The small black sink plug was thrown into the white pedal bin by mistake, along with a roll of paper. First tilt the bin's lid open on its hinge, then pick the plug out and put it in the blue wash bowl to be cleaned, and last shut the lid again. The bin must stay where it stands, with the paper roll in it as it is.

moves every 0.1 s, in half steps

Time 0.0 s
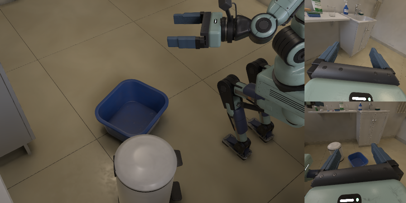C549 R605654565413515454451482586094e686591549 L516624421404519520520499598094e623574448

hold
R500506500 L500506500e507506491
R500522500e504522504 L500520502e518522480
R498540502e505540507 L498540502e523540470
R500552502e507552509 L500552502e523554468
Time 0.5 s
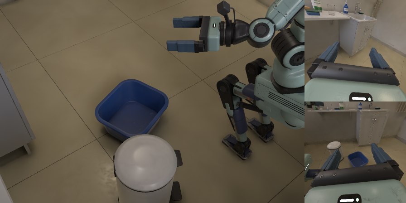C549 R604659565413515454451482586094e687595550 L516629421404519520520499598094e625577445

R500554500e505552507 L500554500e521556472
R502546498e506546503 L500548498e520554476
R500534498e506536501 L500534498e520546476
Le518526480
L502504498
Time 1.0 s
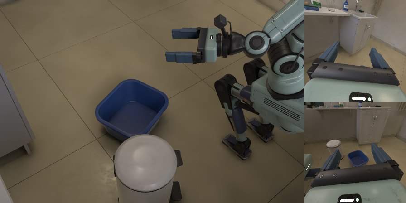C549 R604667565413515454451482586094e688604550 L516637421404519520520499598094e629588439

hold
hold
hold
hold
L502524498492504497500
L507550495484508494500
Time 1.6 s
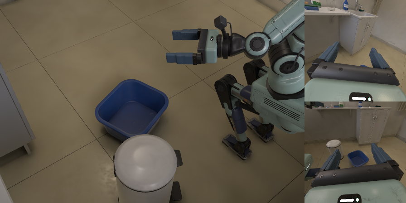C549 R604667565413515454451482586094e688604550 L517639420404520521522501598094e629588439

R500500500 L511582489475512491500
L514600485467514491500
L516612483463516488500
L518614484461518488500
L518616484463518486500
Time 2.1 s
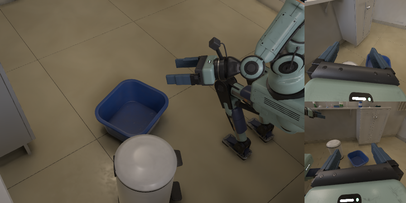C549 R605667565413515454451482586094e688604550 L520662417409534525534524591094e614588437

L518616484463518486500
L518616484463516488500
L518614482461516488500
L518614484461516488500
L518614482461518488500
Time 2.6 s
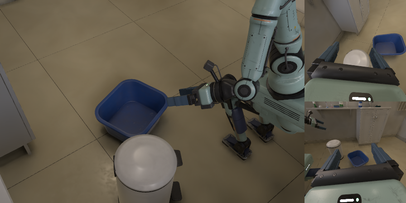C549 R605667565413515454451482586094e688604550 L524688413417549524549545575094e585595439

L520616482463518488500
L520616480463516486500
L520616484463516486500
L520614484461516488500
L520614482461518488500
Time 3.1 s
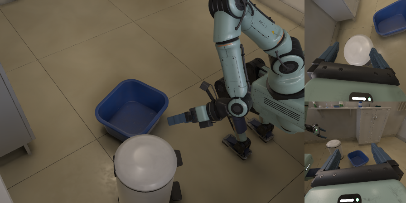C549 R604667565413515454451482586094e688604550 L528714409425563518562559552094e557616443

L522614482461518488500
L522614482463516488500
L522612482463516488500
L520610482463516486500
L520604484465516489500
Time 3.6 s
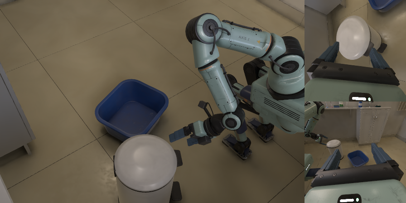C549 R604667565413515454451482586094e688604550 L533740405433574507573564524094e543640444

L515586487471512491500
L513564491479510492500
L509540493486506495500
L507524495490504497500
L502512496
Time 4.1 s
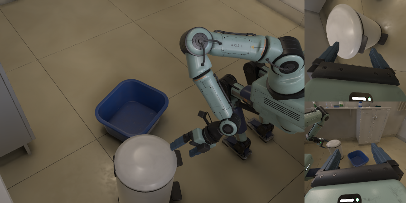C549 R604667565413515454451482586094e688604550 L535751403437577501577563510094e540654446

hold
hold
hold
L484518498
L468538495500502500500
L454548496
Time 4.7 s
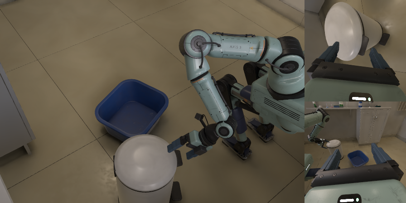C549 R604667565413515454451482586094e688604550 L531756403437577501577563509094e539657446

L452540495
L462508498
L474472499
L480430498498498500500
L474400497
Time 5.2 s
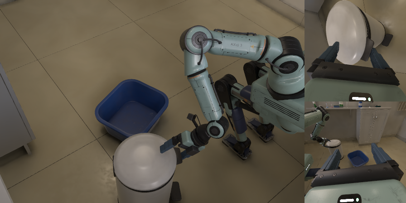C549 R604667565413515454451482586094e688604550 L525752402438578500578562509094e540654448

L466382497498498502500e534378521
L458374496e546372523
L448374495498498502500
L438378494
L429382491498498502500
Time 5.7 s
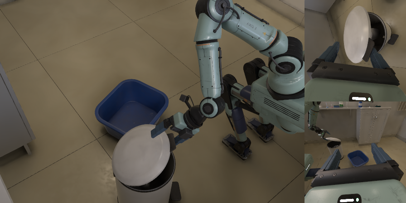C549 R604667565413515454451482586094e688604550 L515725401438578498578562510094e550626452

L421388490496498500500
L411396487
L403404488
L395416486498498502500
L389426485
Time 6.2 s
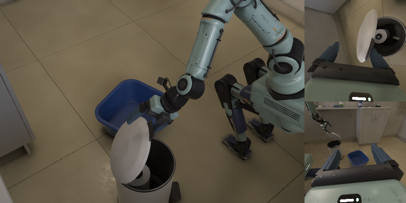C549 R605667565413515454451482586094e688604550 L494704398438579496578562509094e561612451

L381440486496498500500
L377452486e452556513
L375464486498496500500e443574506
L379476486498496502500e442582494
L399486488e453574487
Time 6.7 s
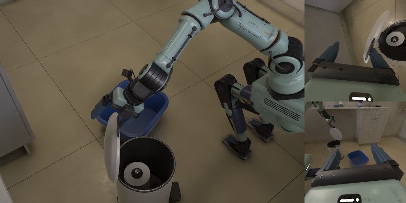C549 R605667565413515454451482586094e688604550 L467695395439579493579561509094e551624452

L422494492e466558483
L456498496
hold
L496498500
hold
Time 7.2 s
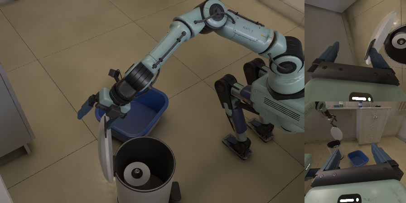C549 R604667565413515454451482586094e688604550 L459694394439579493578562509094e547632450

hold
L526496503
L554494505500498498500
L589498511509492495500
L607508513517486490500
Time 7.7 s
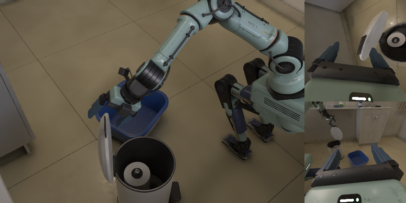C549 R604667565413515454451482586094e688604550 L470694395440580493579560513094e551625452

L615530513523480486500
L609550511528476485500
L592576509530474483500e498502498
L570596507532474483500
R500500500 L548612505532474481500
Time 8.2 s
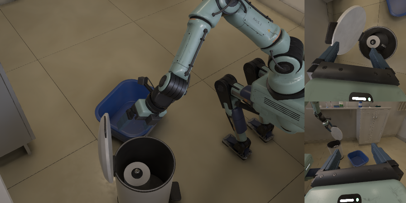C549 R604667565413515454451482586094e688604550 L490708397451587502580545540094e555620452

L530618501532472483500
L518620500532472483500
L510620499532472483500
L504620500532474483500e457602468
L500620500530474485500e463604464
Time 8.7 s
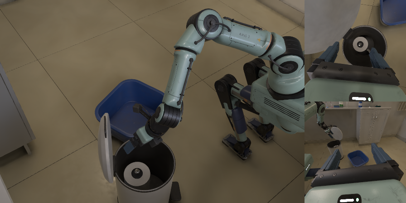C549 R605667565413515454451482586094e688604550 L494735397461591515573521565094e544639446

L500620500530474485500e472604459
L500618500530474485500e480604456
L502620500525478486500
L502616498517484492500
L502600498508492497500
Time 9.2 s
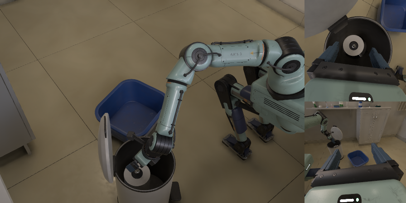C549 R605667565413515454451482586094e688604550 L494762397467591526562500578094e539662437

L500578498
L498554498500500500500
L498534498
hold
L500506500
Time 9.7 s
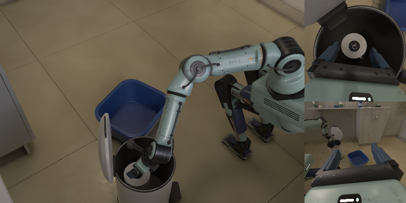C549 R605667565413515454451482586094e688604550 L494772397467591526562500579094e540672433

hold
hold
hold
L498516502500500500460
L495534506500500500460
L493550507500500500460
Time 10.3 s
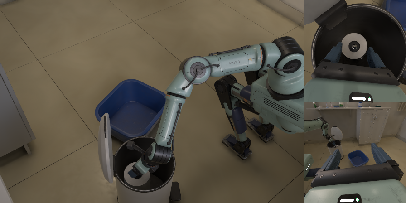C549 R605667565413515454451482586094e688604550 L493775397467591526562500579061e540674433

L491554509500500500483
L493548507
L493538505
L496522504
L498510502
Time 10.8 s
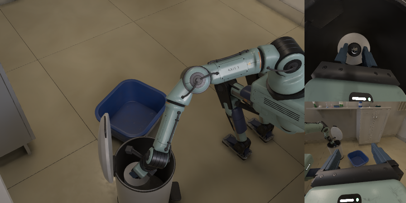C549 R605667565413515454451482586094e688604550 L492785399467591526562499579044e542682431

hold
hold
L500500500500500500470
hold
hold
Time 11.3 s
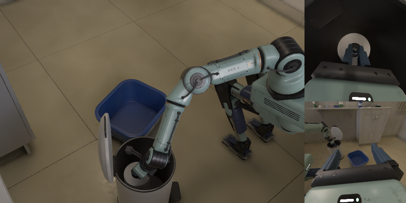C549 R605667565413515454451482586094e688604550 L492785399467591526562500579020e542683431

hold
L502496500e499500508
L504474502500500500492
L507446509
L508414523
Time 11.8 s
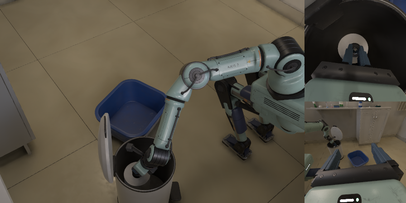C549 R605667565413515454451482586094e688604550 L493779400467591526562500579019e541679433

L510396539
L511390555502500500500e492392560
L511394569502498502500e502390566
L510404585e509394569
L509416597504498504500e518398566
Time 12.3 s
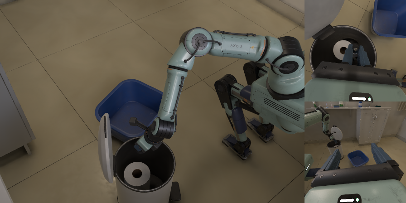C549 R605667565413515454451482586094e688604550 L495756414465590526561500579019e540655446

L507438609e522414564
L509462617504498504500e524432565
L508492623504498504500
L508518623504496504500
L506542619
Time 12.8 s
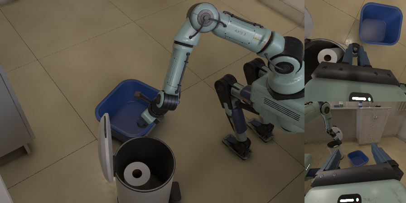C549 R605667565413515454451482586094e688604550 L496752441461588528559500581019e544641461

L505558613504496502500
L506570607504498504500
L506576601504498504500
L506580599504498504500
L505582597504496504500e504570563
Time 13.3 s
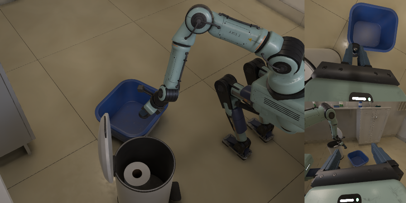C549 R605667565413515454451482586094e688604550 L498768465459586530558499582019e544650472

L505584597504496504500
L505584597504496504500
L505582595501498506500
L505582595501498506500
L505580597504498504500
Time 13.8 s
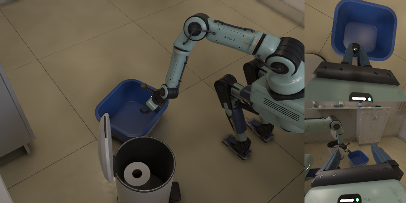C549 R605667565413515454451482586094e688604550 L498787487455584530556500583019e547667486

L505576593504496504500
L505564577
L504548559502498502500
L500530538502498502500
L502520524
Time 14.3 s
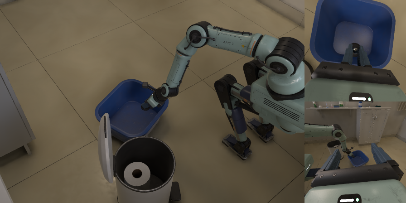C549 R605667565413515454451482586094e688604550 L499799501452582531554499584019e552681493

L501510512
hold
hold
hold
L502518502502500498500
L503540506506500497500
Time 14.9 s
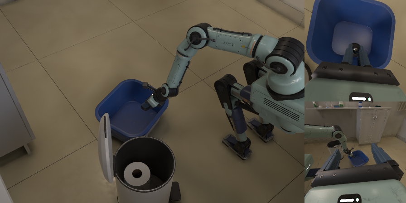C549 R605667565413515454451482586094e688604550 L499802502453582532554499584019e553683493

L505568511509500495500
L505582515511500493500
L504592517513498493500
L507592515513498493500
L516572504511498495500
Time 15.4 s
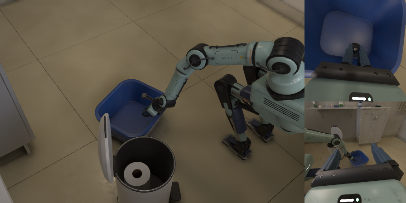C549 R605667565413515454451482586094e688604550 L501821506457582538553489584019e554702484

L527546493506500497500
L536522481504500498500
L541508476
L549500469e505488515
L560498464e504484517
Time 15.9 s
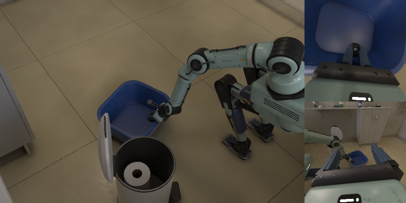C549 R605667565413515454451482586094e688604550 L509825501457581540553486584019e556706482

L564496460e504486517
L567498456e503490514
L564496458
L566498458
L556498465
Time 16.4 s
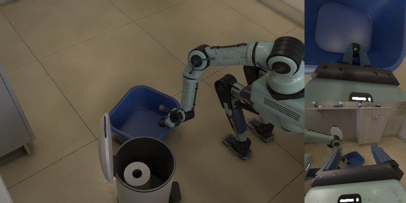C549 R605667565413515454451482586094e688604550 L524824492457581540553486584019e556704485

L543498474
L523498486
L511500493
hold
hold
hold
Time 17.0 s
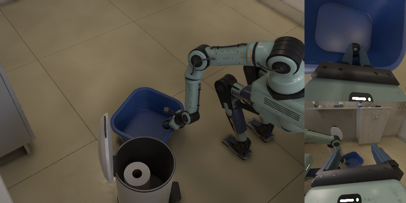C549 R605667565413515454451482586094e688604550 L528824489458581540553486584019e556704485

L492506519494502495500
L484512541487504491500
L471522572479506486500
L466530585472506481500
L473552576470506481500
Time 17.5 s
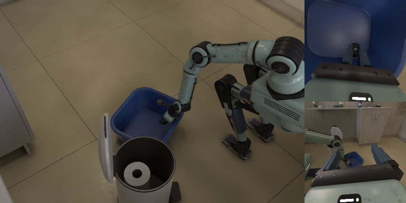C549 R605667565413515454451482586094e688604550 L523828502467589530555492583019e558703489

L487574553472506481500
L498582524477506486500
L499572506483504490500
L498556498
L496540496
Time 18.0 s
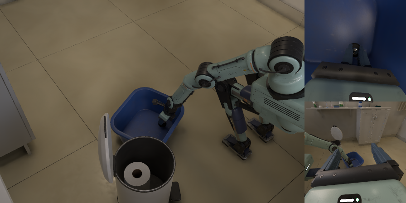C549 R605667565413515454451482586094e688604550 L523844507477596518557499582019e564721476

L495526491498498500500
hold
L498506496
hold
hold
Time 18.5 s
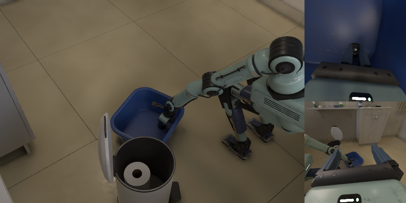C549 R605667565413515454451482586094e688604550 L522847506477596517557500582019e571729472

hold
L500500500500500500525
hold
hold
hold
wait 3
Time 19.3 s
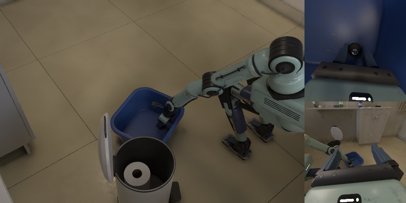C549 R605667565413515454451482586094e688604550 L522847506476596517557500582044e571729472

Le499500492
hold
L500500500e499504488
Le501504490
hold
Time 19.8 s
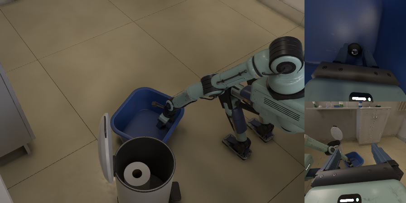C549 R605667565413515454451482586094e688604550 L522847506476596517557499582044e571729471

Le503504490
L495490508502500502500
L497480506504500504500
L498472498e436450474
L507470489504498502500e439450468
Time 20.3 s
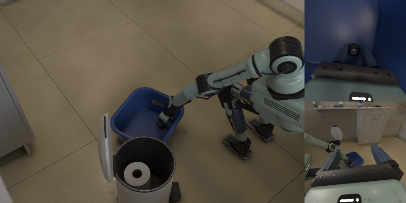C549 R605667565413515454451482586094e688604550 L522844506475595518557500582044e564725467

L507458491506496503500
L504446496508496505500
L502436500509496507500
L502424500511498507500
L504404496515496510500
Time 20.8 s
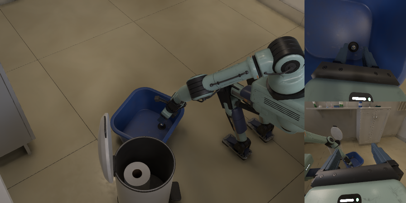C549 R605667565413515454451482586094e688604550 L523830505470593523555496584044e553714453

L511390487517496512500
L523388470519494514500
L535406451517494514500
L545434430517496512500
L552462417513496511500
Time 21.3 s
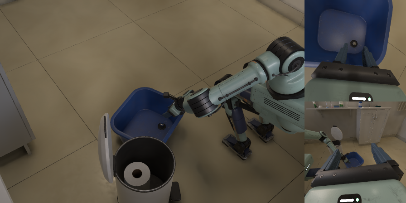C549 R605667565413515454451482586094e688604550 L530809495460585534552491585044e551706426

L559484407511496509500
L561498406509496507500
L562504404510498505500
L557512409509498507500
L548528418509498507500
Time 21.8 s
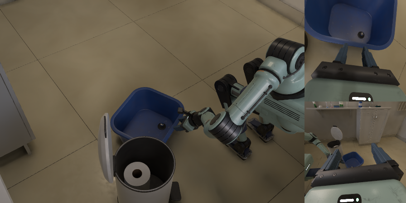C549 R605667565413515454451482586094e688604550 L543809474454580539550487586044e568708400

L530552441508498505500
L501574474
L480588504
L468592521
L466590523e495560570
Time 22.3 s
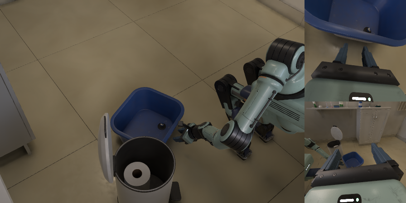C549 R605667565413515454451482586094e688604550 L541826471453578541550485586044e580720400

L463580525e480548576
L463562529e469530575
L461534528e462512565
L457512532e458500556
L446502535e459496552
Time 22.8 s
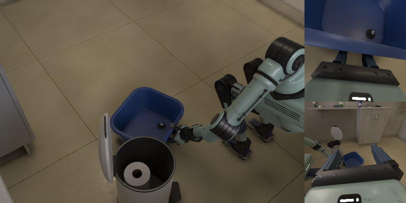C549 R605667565413515454451482586094e688604550 L533836478453578541550485585044e574727416

L440498542
L433498546
L435498546
L435498546
L440498542
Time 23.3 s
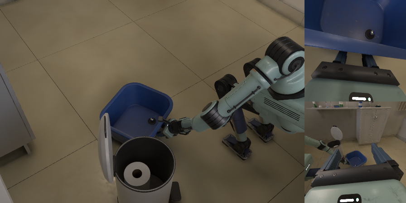C549 R605667565413515454451482586094e688604550 L518836488453578541550486585044e567727428

L448498537
L465500525
L481500514
hold
hold
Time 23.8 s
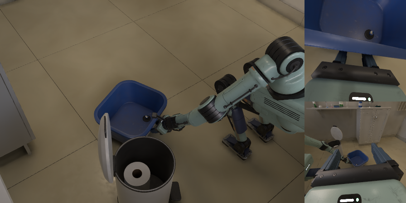C549 R605667565413515454451482586094e688604550 L512836492453578541550486585044e565727436

hold
L513480487
L531458475
L546432456
L556416445e467420404
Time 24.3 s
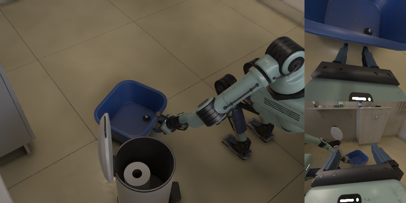C549 R605667565413515454451482586094e688604550 L518828487453578540550486586044e562721428

L544402438496504500500
L527394434492508501500
L504390436488512501500
L490390435484516500500
L478388438482518500500
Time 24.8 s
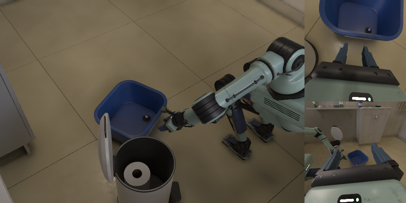C549 R605667565413515454451482586094e688604550 L522804472455581537556493582044e553696411

L470388439482520500500
L468390439482518500500
L466390438482518500500
L466390438480518500500
L464390440480518500500
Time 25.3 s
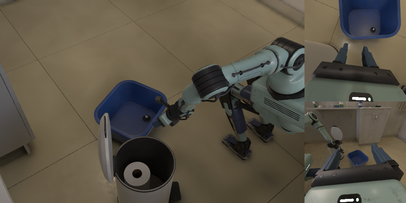C549 R605667565413515454451482586094e688604550 L514778458460586531567505574044e548663410

L464390440482518500500
L466390440482518500500
L466390438482518500500
L468390439482518500500
L468390439482518500500
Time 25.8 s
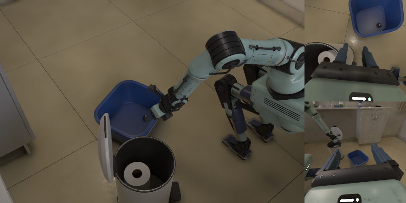C549 R605667565413515454451482586094e688604550 L507753444463590524577515562044e554635413

L468390439482518500500
L466390438482518500500
L466390436480518500500
L466390436480518500500e550442503
L464392436482518500500e546452500
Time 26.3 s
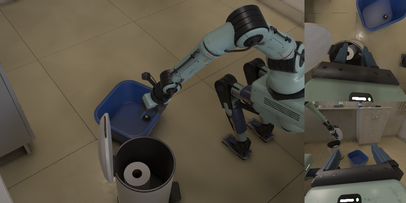C549 R605667565413515454451482586094e688604550 L499728430466593515585524547044e565617416

L462394432482518502500e540462500
L458394434482518502500e530470505
L454396433482518500500
L449400431482518500500
L441408428482518500500
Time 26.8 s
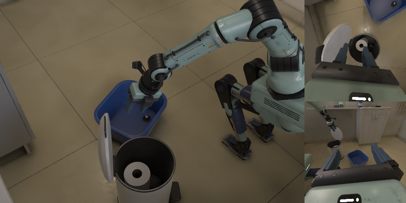C549 R605667565413515454451482586094e688604550 L489705415467594506590530531044e572611417

L435414427482518502500
L425426426482518502500
L419440426482516500500
L426462434484514500500e452566475
L439478450488510501500
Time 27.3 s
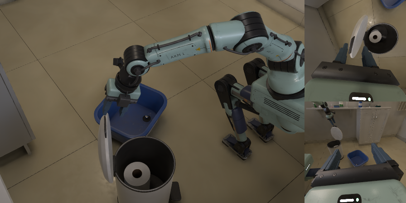C549 R605667565413515454451482586094e688604550 L472691399467594498593533515044e565619413

L459490464492506501500
L474496479494504501500
L487500489
hold
L498500498
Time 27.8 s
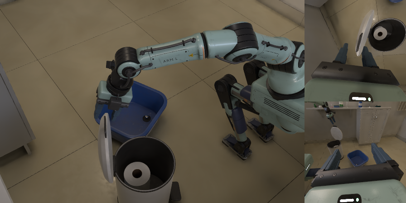C549 R605667565413515454451482586094e688604550 L468690395466594496593534511044e561626412

hold
hold
L500522500
L500544500
L500560500
L504556502
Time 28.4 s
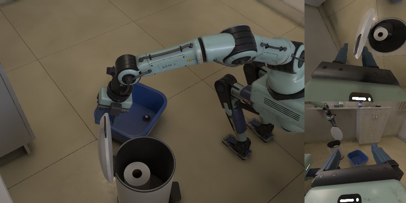C549 R605667565413515454451482586094e688604550 L468697395466594496593534511044e560628411

L516538504500500502500
L534520503500500504476
L558508506501502506500e551442493
L581508510501502508500e567428494
L603518514501502510500e576420505
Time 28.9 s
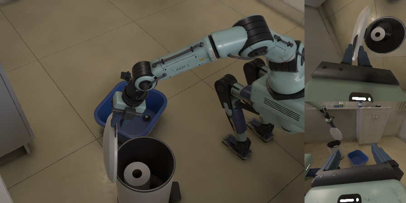C549 R605667565413515454451482586094e688604550 L479702396462592496592538511020e568620409

L613528517503502510500e568420529
L601534516503502508500e543434548
L581534510501500506500e519454554
L564530506499500506500e507470551
L558528506501500506510e504478541
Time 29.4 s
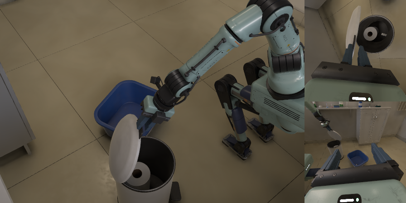C549 R605667565413515454451482586094e688604550 L499709399456590498589544510020e577606419

L550530505501500506500e502488524
L544534504501500506500e501494510
L540536504499502506500
L540538506499502506500
L540538506501502506524
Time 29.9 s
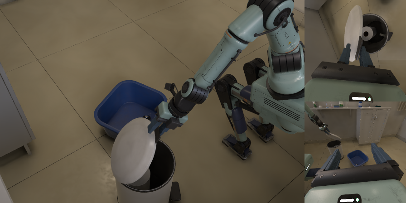C549 R605667565413515454451482586094e688604550 L509716400451587499587549510045e578605421

L538542506501500506500
L534546503501500506500
L532550503499500506500
L530550503499502508519e466524501
L534568505501502510500e453540491
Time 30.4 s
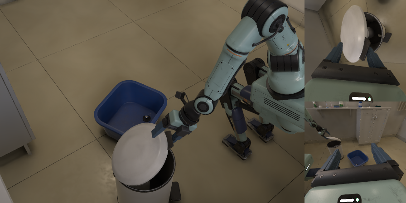C549 R605667565413515454451482586094e688604550 L517727401447585500584553510074e574608418

L540592504501502512520
L540612504501502512500
L536618502499502512500
L526602501499502510500
L516582500499500508500e474584455
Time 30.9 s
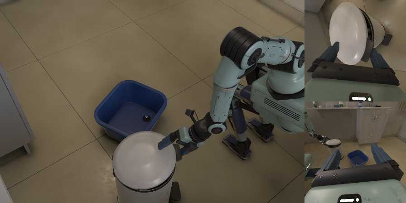C549 R605667565413515454451482586094e688604550 L524751402439579501579560509094e563627407

L508554501e487558469
L504534500500500502500
L502518500
L502514500
L500510500500500502500
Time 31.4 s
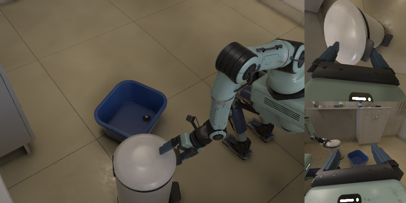C549 R605667565413515454451482586094e688604550 L525758402438578501578562509094e561636402

L500510500
L500508500
L500508500
L500508500
L500510500
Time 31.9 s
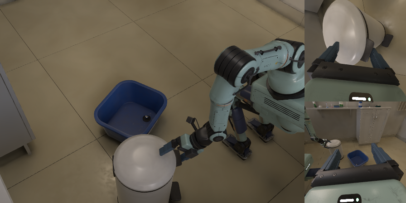C549 R605667565413515454451482586094e688604550 L525760402437578501578562509094e560639402

L500510500
L500508500
L500506502
hold
hold
hold
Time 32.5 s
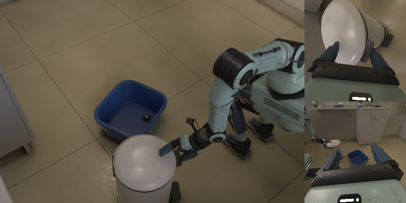C549 R605667565413515454451482586094e688604550 L525761402437578501578562509094e560641401

L516486500
L534468499
L550440499
L558420500e539422512
L562400500
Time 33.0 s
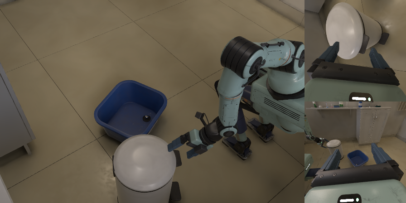C549 R604667565413515454451482586094e688604550 L534750402437578501578562509094e563632403

L562394500
L554404499e535414556
L542426500e523438554
L524456500e510466539
hold
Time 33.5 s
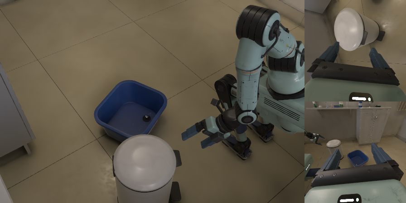C549 R605667565413515454451482586094e688604550 L544733402437578501578562509094e571614413

hold
hold
hold
hold
hold
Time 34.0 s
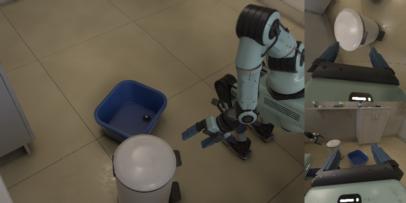C549 R605667565413515454451482586094e688604550 L544732402437578501578562509094e571614414

hold
hold
hold
hold
hold
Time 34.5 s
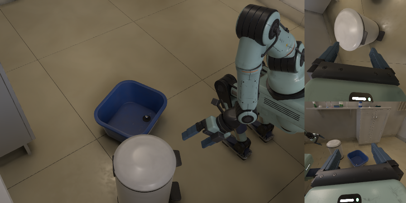C549 R605667565413515454451482586094e688604550 L544732402437578501578563509094e571614414

done
